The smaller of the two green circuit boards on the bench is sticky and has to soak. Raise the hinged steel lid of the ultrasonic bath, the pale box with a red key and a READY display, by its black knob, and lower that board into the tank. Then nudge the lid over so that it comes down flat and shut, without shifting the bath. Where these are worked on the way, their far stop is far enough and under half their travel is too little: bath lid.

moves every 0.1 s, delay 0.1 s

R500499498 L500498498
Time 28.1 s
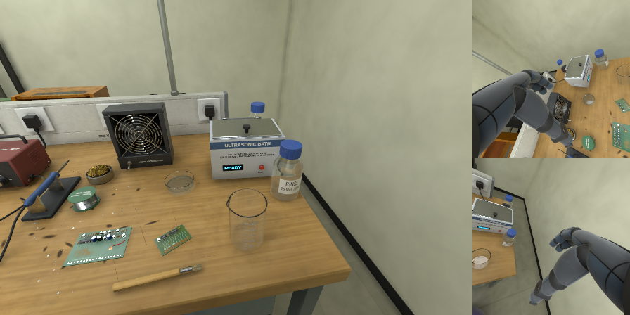C531 R534484287500600499557500582083t517489604i526592607m507592607e585450226 L430484333501600500444501417082t517511604i526408607m507408607e370489284

hold
Le504505504
Le506509506
Le508509507
R501498498 Le507508506
Le507508506
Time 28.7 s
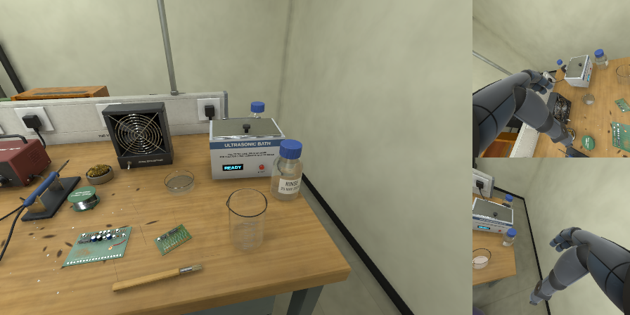C531 R534484287500600499557500583083t517489604i526592607m507592607e585450226 L430484333501600500444500417082t517511604i526408607m507408607e372492286

Le508509507
Le510510508
Le511511508
Le513511509
L505502501501499500500t500492501i500508500m500508500
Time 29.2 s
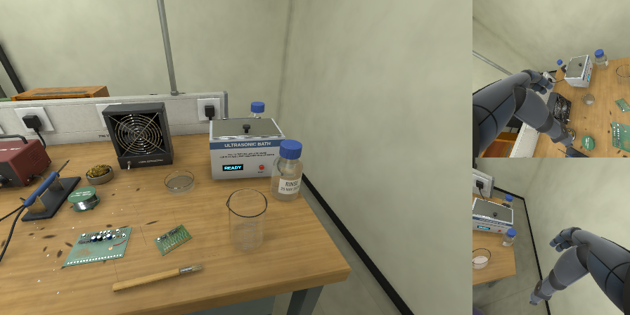C531 R534484287501600499556500583083t517489604i526592607m507592607e585450226 L430484333501600500444500417082t517511604i526408607m507408607e377497289

L521512511503497499500t500489501i500512500m500512500
R500499498 L535521519504496499500t500489501i500512500m500512500
L541525522504495498500t500488500i500511500m500511500
L541525522505494498500t500494501i500503500m500502500
L538524520505495497500t500498500i500501500m500501500
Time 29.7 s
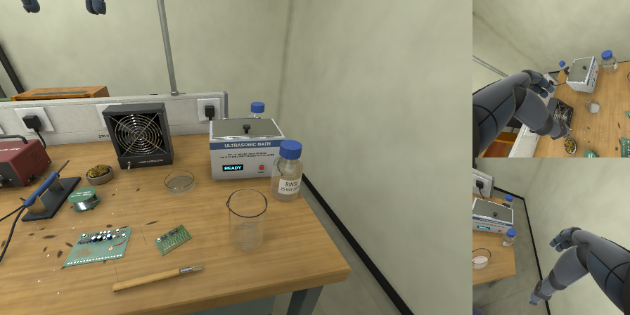C531 R534484287501600499556500583083t517489604i526592607m507592607e585450226 L443492341502600504449505414062t517499606i526421607m507421607e379497292

L536523518504495497500t500493500i500505500m500502500e518506514
L538525517504495498500t501479498i500515498m500508499e529520517
L541527515505495498500t500499500i500502500m500501500
L543529511505495498500t500503500i500501500m500501500
L544530508505494497500
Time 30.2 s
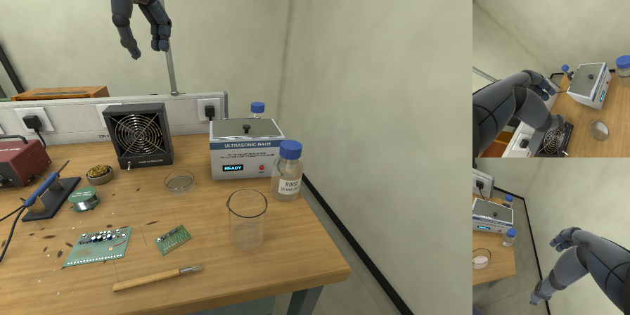C532 R534490288501600499557500582083t517489604i526592607m507592607e584455226 L464512352504599512457513411039t517484605i526429606m507429606e390507301

L544531507505494497500
L543531508505495498500
L543531508505495498500
L542532508505494498500
L541531508505494498500
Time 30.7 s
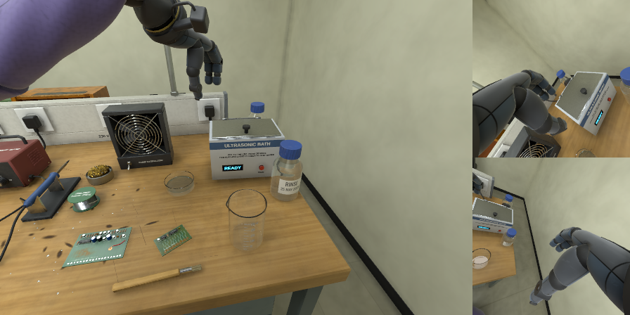C532 R534490288501600499557500582083t517489604i526592607m507592607e584455226 L487530358506598521467521408050t517492606i526427607m507427607e411522303

L539530509505495498500
L529526511504495498500
L517521512504495498500
L507513509503496498500
L503508505
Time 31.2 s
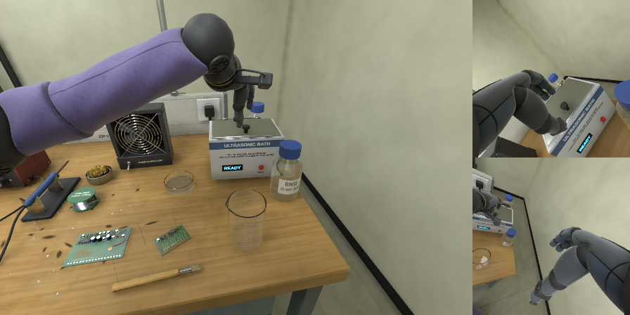C531 R534484287500600499556500583083t517489604i526592607m507592607e584450226 L504540363506596529477529407050t517493606i526427607m507427607e427525300

L501504502
hold
L500500498
hold
hold
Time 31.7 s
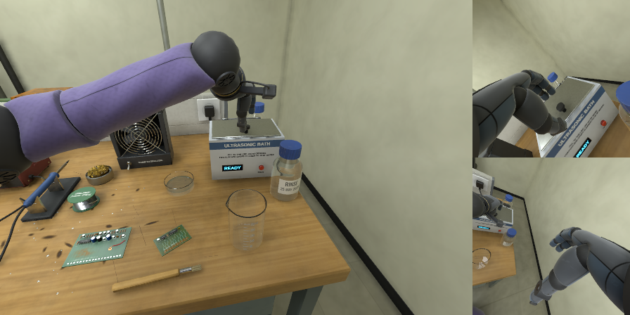C532 R534490287500600499557500582083t517489604i526592607m507592607e584455226 L505548366507595530479531407050t517493606i526427607m507427607e429531300

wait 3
L499497498
hold
L500497498
hold
hold
L500508501
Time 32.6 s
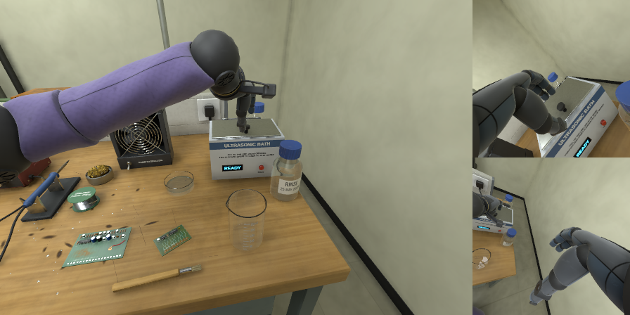C532 R534490288500600499557500582083t517489604i526592607m507592607e584455226 L505548366507595530479531407050t517493606i526427607m507427607e429531300

L500517503
L501520504
L501518503e502502499
L501516502
L500512503
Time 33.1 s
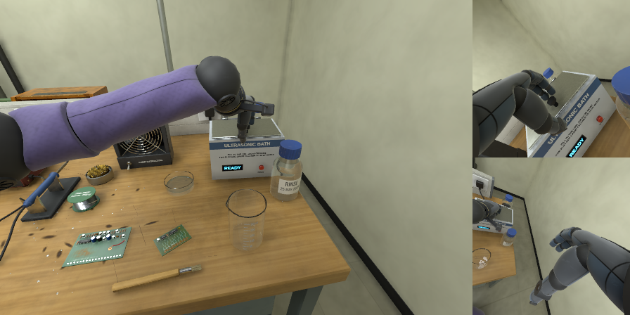C531 R534484287500600499556500583083t517489604i526592607m507592607e584450226 L505552367507595530479530407050t517493606i526427607m507427607e429527298

L501509502
L501507501
hold
hold
hold
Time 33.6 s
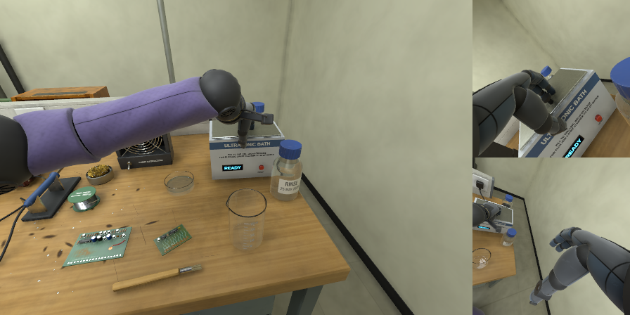C531 R534484287500600499556500583083t517489604i526592607m507592607e584450226 L505555369507595531479532407050t517493606i526427606m507427606e430528298

L500499499t500496500i500505500m500505500
L500496499
Lt500496500
L499497498t500496500i500505500m500505500
Lt500496500i500505500m500505500
Li500505500m500505500
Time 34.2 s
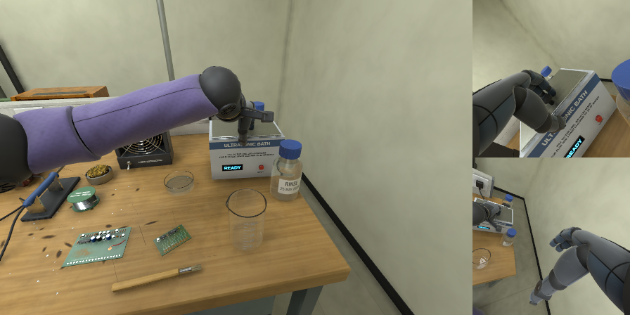C531 R534484287500600499556500583083t517489604i526592607m507592607e584450226 L505555368507595530479531407040t517488606i526432606m507432606e430528298

Lt500496500i500505500m500505500
Lt500496500i500505500m500505500
Lt500501500i500505500m500505500
Li500505500m500501500
L500498499499500500500i500506500
L500496498498500501500m500499500
L500494498497500501500i500506500
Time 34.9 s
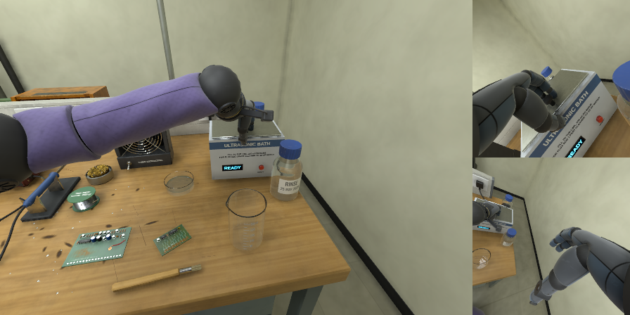C531 R534484287500600499556500583083t517489604i526592607m507592607e584450226 L505554369507595530479531407035t517487606i526437607m507437607e430528298

L500492498496500501500t500497499i500502499m500502499
L500491499496500501500t500493499i500505498m500503499
L501489499496500501500t500491499i500507498m500504499
L500488500m500504499
L500486501m500504499
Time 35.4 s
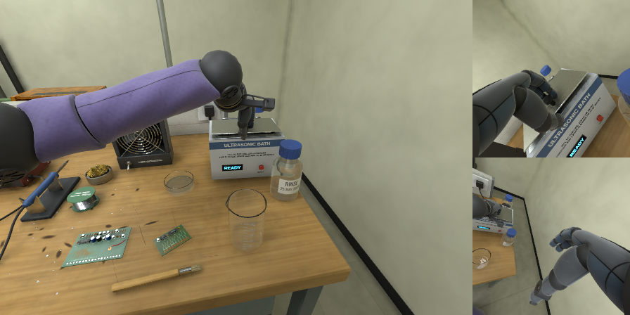C531 R534484287500600499556500583083t517489604i526592607m507592607e584450226 L505551369505597523479523405028t517482605i526438607m507438607e431525300

L500484502501500499500
L499482505502500499500
L499481508
L499481510
L499481511501500500500
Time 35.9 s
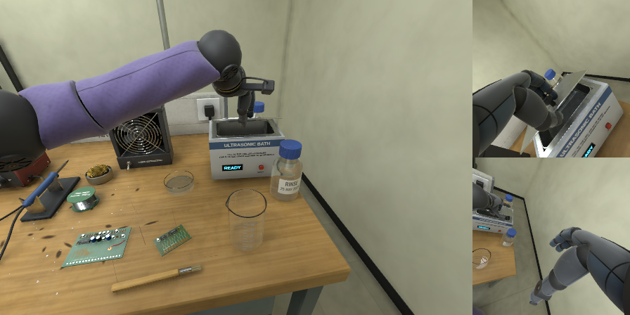C531 R534484287501600499556500583083t517489604i526592607m507592607e584450226 L505545372505597523479524405023t517479605i526440606m507440606e432522302

L499481512t500496500i500506499m500503500
L499482513m500503500
L499484513
L499485513t500498499
L499485513t500496499i500507498m500504499
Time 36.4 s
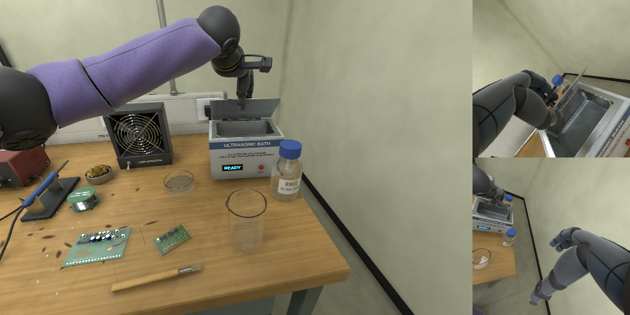C531 R534484287500600499556500583083t517489604i526592607m507592607e584450226 L504537379505597523479524405018t518477605i526443606m507443606e435517305

L498486513
L498486514
L498487515
L498489515
L498491515t499496499
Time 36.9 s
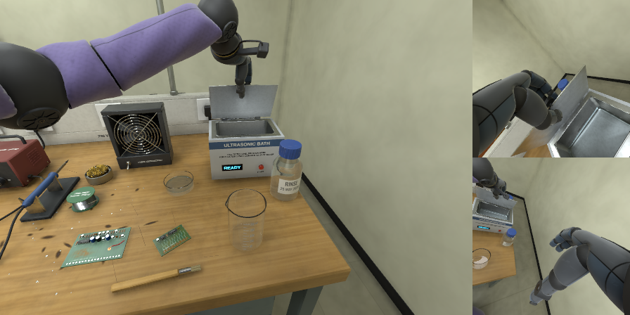C532 R534483287500600499557500582083t517489604i526592607m507592607e584449225 L504532388505597523478523405016t518476605i526445606m507444606e439512309

L498493516i500505498
L498496513
L497497509t500494499i500506498m500503499
L498498504
hold
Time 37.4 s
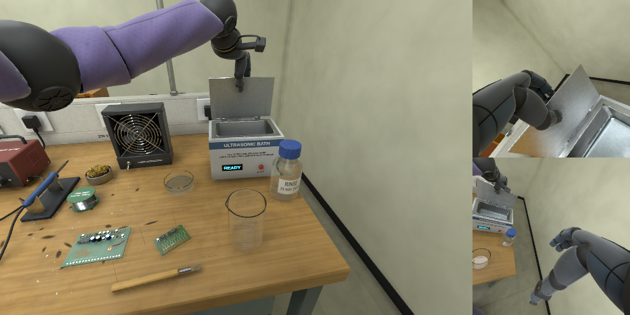C532 R534483287500600499557500582083t517489604i526592607m507592607e584449226 L504530396506597523478524405016t517477605i526445606m507445606e442507311

L498498499
hold
L498499500t500496499i500504499
L499495502t500498500i500501500m500501500
L499490505t500501500i500499500m500499500
L500487505t500503500i500497500m500497500
L500486502t500505500i500495500m500495500
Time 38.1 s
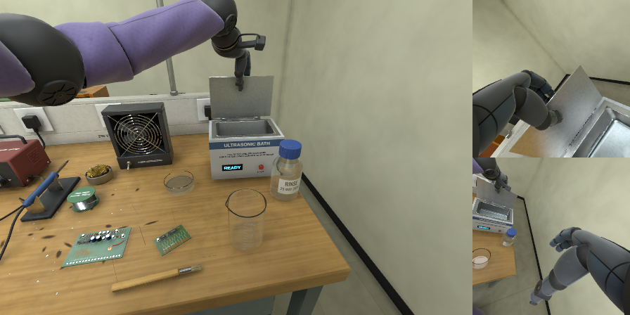C531 R534484287500600499556500583083t517489604i526592607m507592607e584450226 L503530397505597523479524405018t517478605i526444607m507444607e444506311

L500483492500502501500t500515500i500485500m500483500
L500480483500504501500t500512500m500486500e489498503
L497484476500509502500
L495491471499514503500t500503500
L495496469499518504500
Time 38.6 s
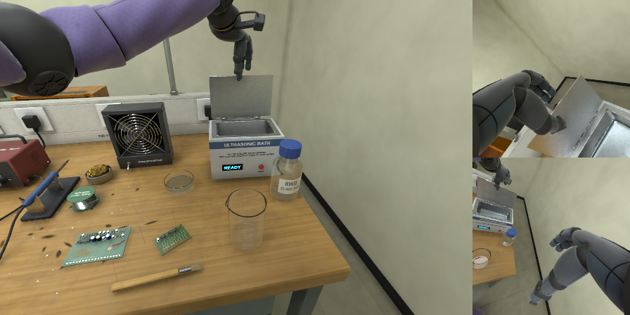C531 R534484287500600499556500583083t517489604i526592607m507592607e584450226 L503521393505597523472524407046t517491605i526429607m507429607e439505312

L495498468499519504500
L494499468499519504500
L494500469499519504500
L493504470499519504500
L491508472498519504500
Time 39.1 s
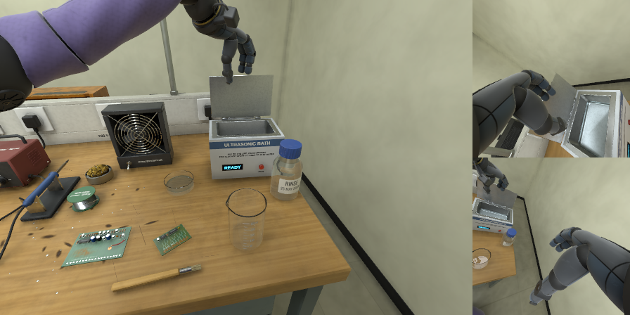C531 R534484287500600499557500583083t517489604i526592607m507592607e584450226 L500521377506598520441519422048t517492605i526428607m507428607e425508310

L490512474498519504500
L489515476499519503500
L489517477499519503500
L488517477499518504500
L488517477499518504500
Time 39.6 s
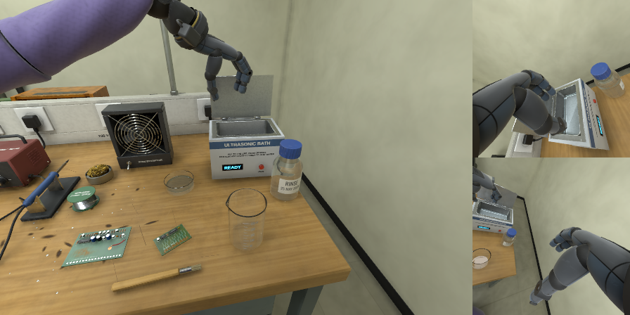C531 R534484287500600499556500583083t517489604i526592607m507592607e584450226 L494528364505599516416513447048t517492606i526428607m507428607e413510307

L489518477499519504500
L489517477499519504500
L488517477499519504500
L488517477499519504500
L489517477498519504500
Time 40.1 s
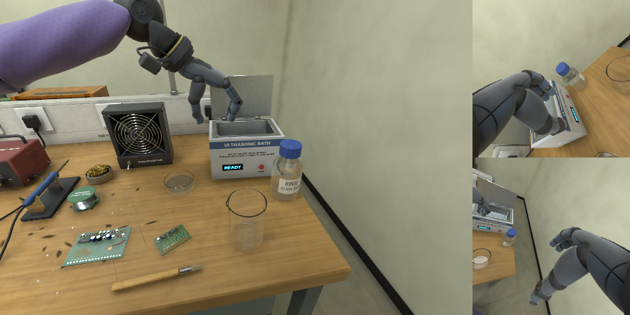C531 R534484287500600499556500583083t517489604i526592607m507592607e584450226 L488538352503599513402506479048t517492606i526428607m507428607e404511303

L489517477499519504500
L488517478499519504500
L488517477499519504500
L489517477499518504500
L489518477499518504500
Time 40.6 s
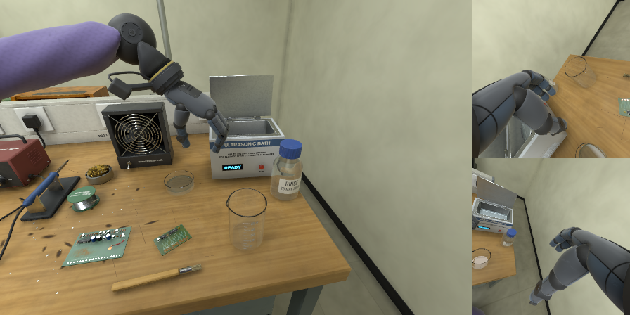C531 R534484287500600499556500583083t517489604i526592607m507592607e585450226 L482548341500599510401498515048t517492606i526428607m507428607e400511301

L488517477499519504500
L488516477499519504500
L488516476499519504500
L488515476499519504500
L488515476499519504500
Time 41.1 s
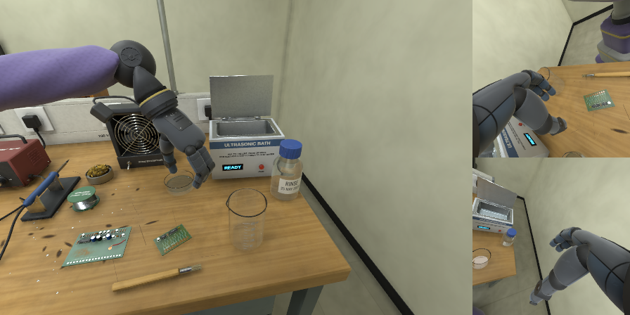C531 R534484287500600499556500583083t517489604i526592607m507592607e585450226 L475558329496599509413492548048t517492606i526428607m507428607e398513299

L488515476499518504500
L489515477499517504500
L491515481499514503500
L494516486500509502500
L497513493500504501500
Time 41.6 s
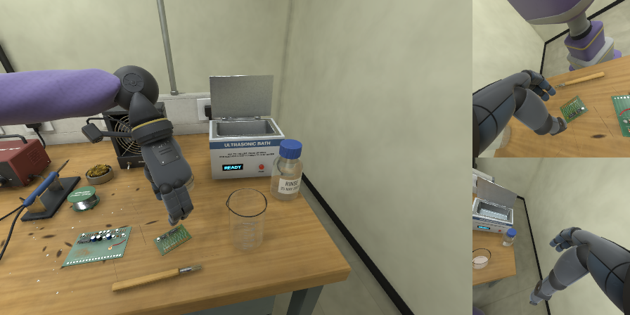C531 R534484287500600499557500583083t517489604i526592607m507592607e585450226 L469567317492599509433488573048t517492606i526428607m507428607e397514297

L500509497
hold
L500500499500500500500
hold
hold
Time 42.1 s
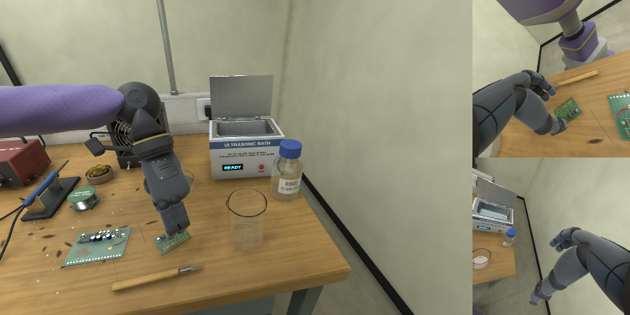C531 R534484287500600499557500583083t517489604i526592607m507592607e585450226 L469572316492599509436488576048t517492606i526428607m507428607e397516296

L502509498t500498500
L503520497500501500500t500494500i500503500m500502500
L503522496t500496500m500503500
L503518498t500496500m500502500
L502515498t499500500i500501500
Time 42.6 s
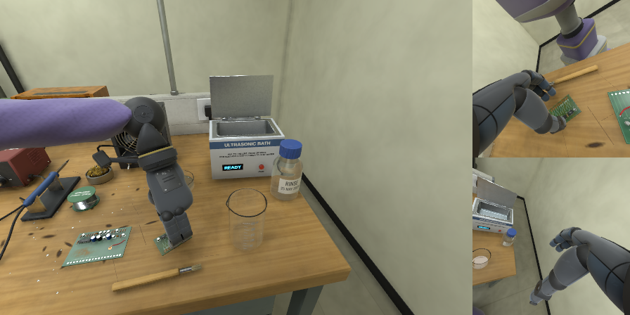C531 R534484287501600499556500583083t517489604i526592607m507592607e585450226 L469579315492599509437488576042t517488606i526430607m507430607e399519295

L501512498i500501500m500501500
L500506499
L499502499501500500500
hold
hold
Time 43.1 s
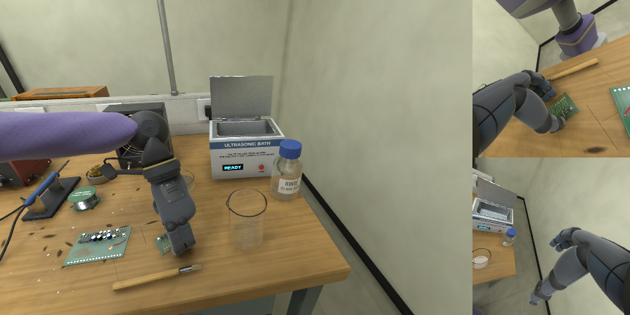C531 R534484287501600499556500583083t517489604i526592607m507592607e585450227 L470584315493599509437488577040t517488606i526432606m507432606e401521295

Lt500495500i500505500m500505500
hold
L499502500
Lt500496500i500505500m500505500
Lt500496500i500505500m500505500
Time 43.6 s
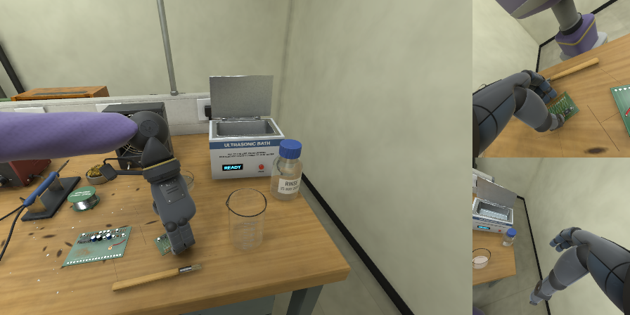C531 R534484287500600499557500583083t517489604i526592607m507592607e584450226 L470584315493599509437488577032t517484606i526435606m507435606e401521295

hold
Lt500496500i500504500m500504500
Lt500496500i500504500m500504500
Lt500495500i500504500m500504500
Lt500495500i500505500m500505500
Lt500494500i500504500m500504500
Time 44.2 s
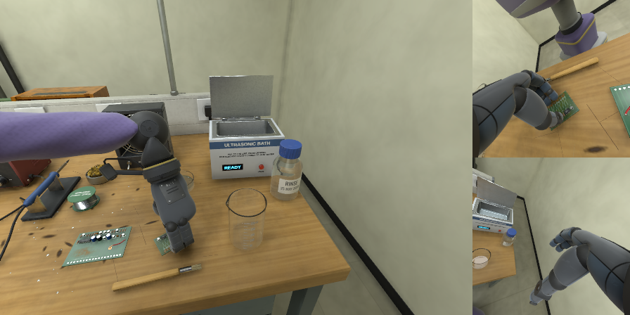C531 R534484287500600499556500583083t517489604i526592607m507592607e584450226 L470584315493599510437488577022t517480606i526442606m507442606e401521295

Li500499500m500499500
Lt500498499i500501500m500501500
Lt501493498i500504499m500502499
Lt501489497i500507498m500504499
Lt501486496i500509497m500505499
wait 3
L499501499
L499500499
hold
L499499499
L499496498
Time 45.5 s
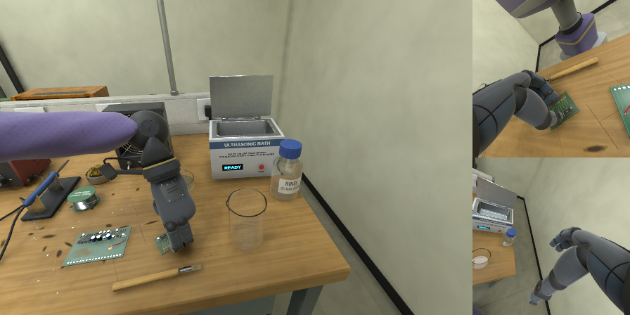C531 R534484287500600499556500583083t517489604i526592607m507592607e584450226 L470584315493599509437488577020t517479606i526443606m507443606e401521295

L499493498
L500484499
L500476499
L500482498
hold
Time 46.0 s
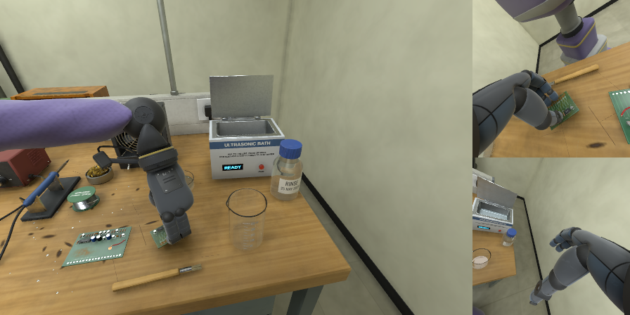C531 R534484287501600499556500583083t517489604i526592607m507592607e585450226 L470577315492599510437487576020t517478606i526442607m507442607e399519295

L500498499
hold
hold
hold
L507481510501493498500
L514465522501486496500
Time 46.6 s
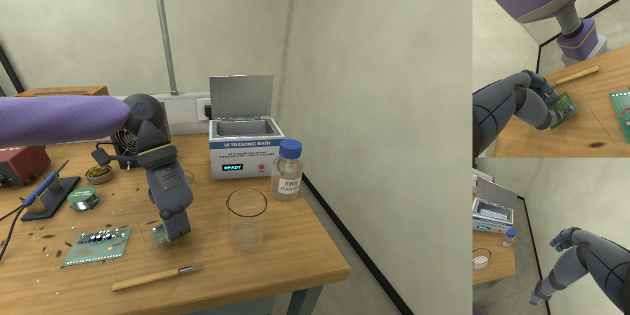C531 R534484287501600499556500583083t517489604i526592607m507592607e585450226 L470577315492599510437488576020t517478606i526442607m507442607e399518296

L516458527501483495500
L516459527501483495500
L517462530502483494500e508490511
L519468532502484494500e513492511
L522474536502484495500
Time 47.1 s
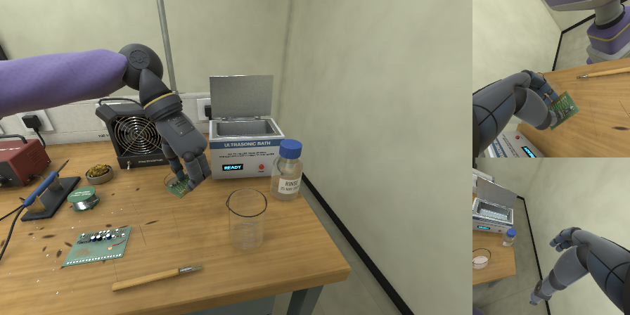C531 R534484287501600499556500583083t517489604i526592607m507592607e585450226 L478557330498599510416493555020t517478606i526442607m507442607e401513300

L524479539502483495500
L525480541502483494500
L524481540502483494500
L524483539502483494500
L524487537502483495500
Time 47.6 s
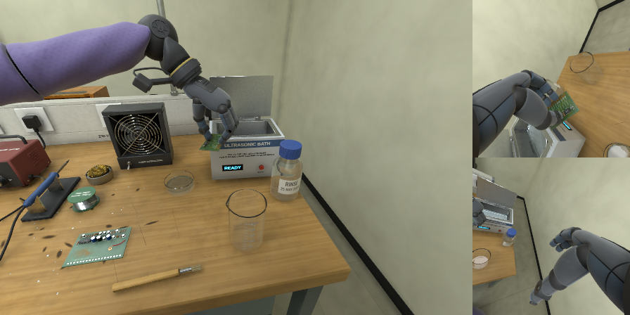C531 R534484287500600499557500583083t517489604i526592607m507592607e585450226 L490546352505599513403501526020t517478606i526442607m507442607e413512306

L525492535502483495500
L525497533502483494500
L522500532502483494500
L517501529502484495500
L508504524502485495500
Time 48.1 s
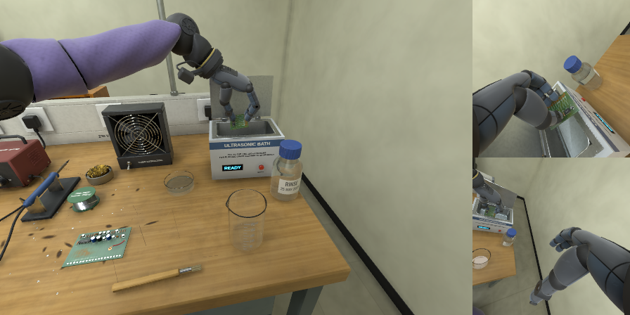C531 R534484287501600499556500583083t517489604i526592607m507592607e584450226 L503543371510598518401511495020t517478606i526442607m507442607e428510310

L502508518502487496500
L499516509501492498500
L499520502
L500523499
L501523499501500499500
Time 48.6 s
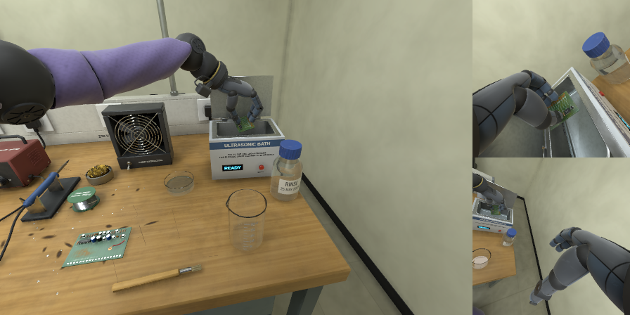C531 R534484287501600499556500583083t517489604i526592607m507592607e584450226 L505550380512597521404517477020t517478606i526442607m507442607e433512309

L500522498
L500519498
L500515498
L500512498
L500506498
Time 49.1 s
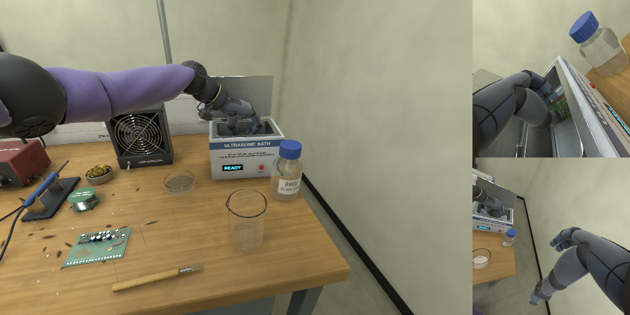C531 R534484287500600499556500583083t517489604i526592607m507592607e584450226 L505562380512597522404517477020t517478606i526442607m507442607e437515307

hold
hold
hold
hold
hold
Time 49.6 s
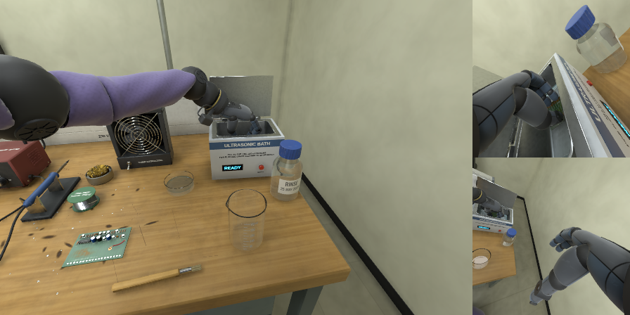C531 R534484287500600499556500583083t517489604i526592607m507592607e584450226 L505564380512597522404517477020t517478606i526442607m507442607e438516307

L500497498t501489498i500507498m500503499
L500495498t500503501i500494501m500491501
L500488498t500519502i500478501m500477501
L500479498t500526500i500472500m500472500
L500472498t500525499i500477499m500478499
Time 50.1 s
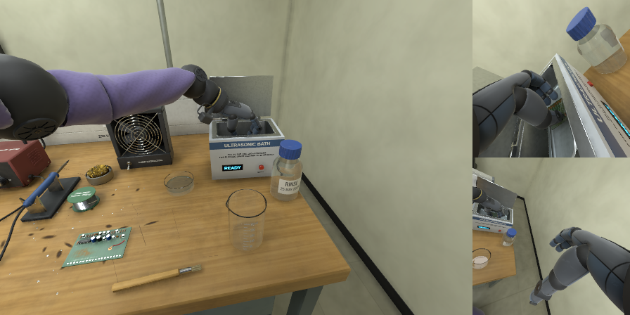C531 R534484287500600499556500583083t517489604i526592607m507592607e584450226 L505562380512597522404517477029t517481607i526436608m507436608e437515307

L499467497500499500500m500488499
L495463492499496500500e480491505
L490462486498492499500e471494502
L484462481498487498500
L480462479497484497500
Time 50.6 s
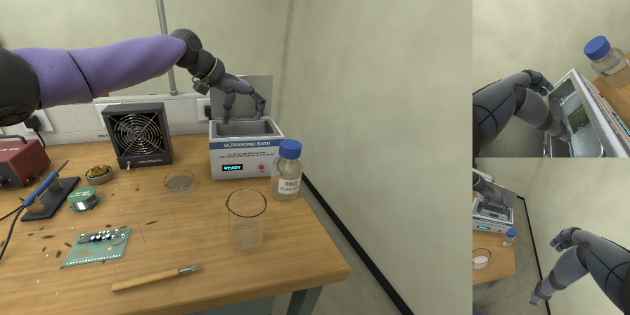C531 R534484287500600499556500583083t517489604i526592607m507592607e584450226 L503545378512597522406518471076t517506606i526414607m507413607e427512309

L478462485497483496500
L478461494497483496500
L478462504497483497500
L478464512497483497500
L483476520497483496500
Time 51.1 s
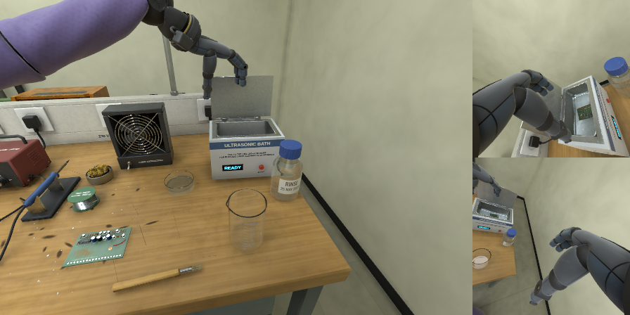C531 R534484287500600499556500583083t517489604i526592607m507592607e585450226 L491525374511597521421521443077t517506606i526413607m507413607e412509308

L489489528498483496500
L494501533498483497500
L496506535498483497500
L498512528498487498500
L499516520499491498500
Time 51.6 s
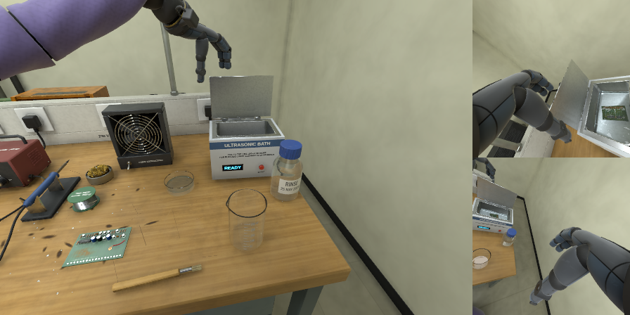C531 R534484287500600499556500583083t517489604i526592607m507592607e585450226 L485521389511598519444522420077t517506606i526413607m507413607e418506310

L499521512500495499500
L500522505
L500514501
L500503499
hold
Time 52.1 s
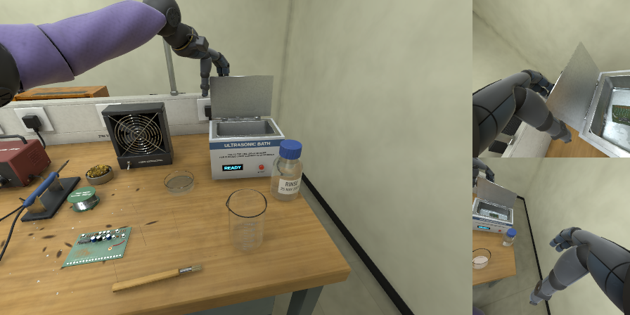C531 R534484287501600499557500583083t517489604i526592607m507592607e585450226 L484531396511598519452522415077t517506606i526413607m507413607e423508310

hold
hold
hold
L501498488499500501500
L502498478498500501500
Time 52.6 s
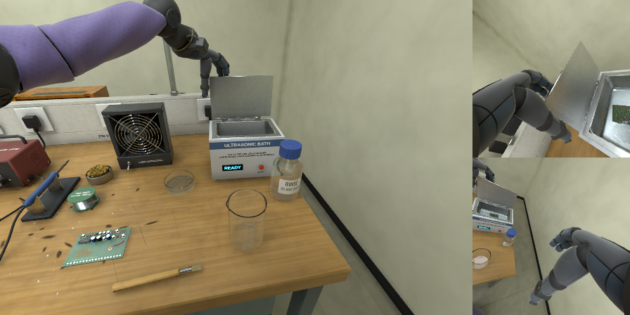C531 R534484287501600499556500583083t517489604i526592607m507592607e584450226 L484532396511598519452522415077t517506606i526413607m507413607e423508310

L502499473498500501500
L503499473498500501500
L503501474
L502503473499500501500
L502504472498500501500
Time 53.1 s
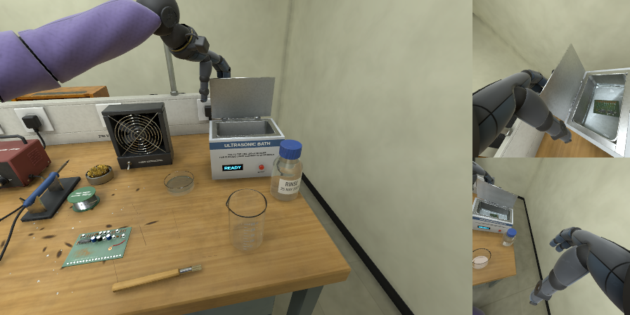C531 R534484287500600499556500583083t517489604i526592607m507592607e585450226 L485532384509598516451519415077t517506606i526413607m507413607e417511307

L503502471497500501500
L503493469498500501500
L503482468498500501500
L502473467499500501500
L502471469
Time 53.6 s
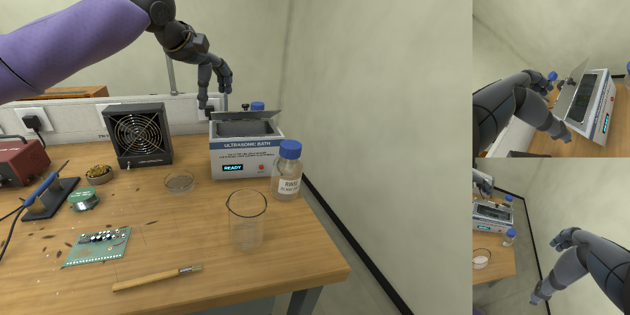C531 R534484287500600499556500583083t517489604i526592607m507592607e585450226 L487530369507599513451515414077t517506606i526413607m507413607e412514304

L502481480
L501492492
hold
hold
hold
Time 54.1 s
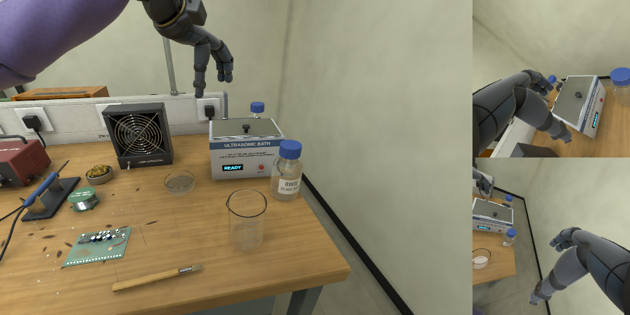C531 R534484287500600499557500583083t517489604i526592607m507592607e584450226 L488522361507599512451514414077t517506606i526413607m507413607e410512305

hold
hold
hold
hold
hold
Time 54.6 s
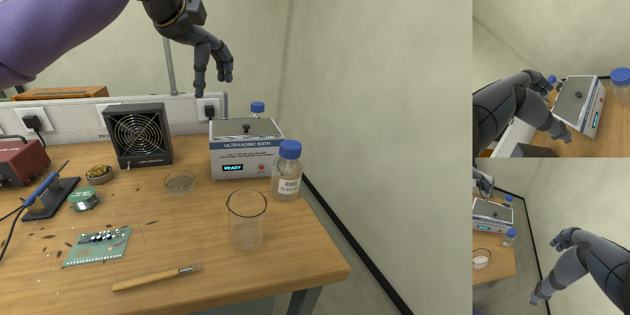C531 R534484287501600499556500583083t517489604i526592607m507592607e585450226 L488522361507599512451514414077t517506606i526413607m507413607e410512305

hold
hold
hold
hold
hold
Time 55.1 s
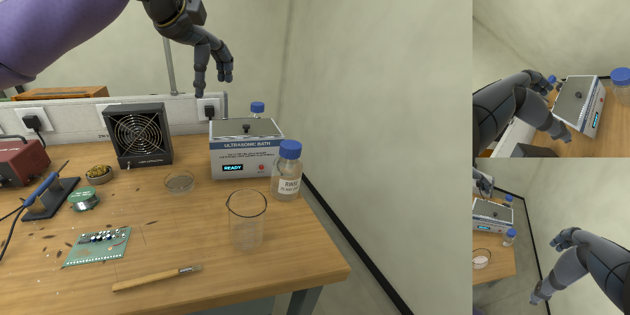C531 R534484287501600499556500583083t517489604i526592607m507592607e584450226 L488522361507599512451514414077t517506606i526413607m507413607e410512305

hold
hold
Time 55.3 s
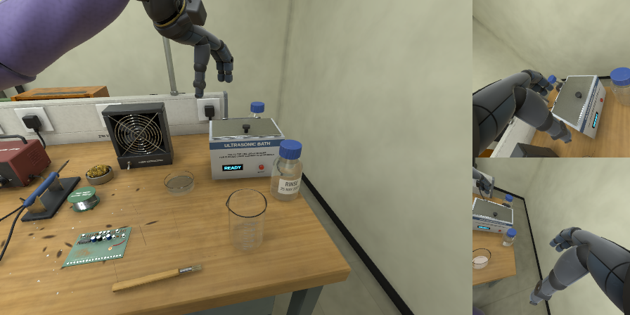C531 R534484287501600499556500583083t517489604i526592607m507592607e585450226 L488522361507599512451514414077t517506606i526413607m507413607e410512305

hold
hold
hold
hold
hold
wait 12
done
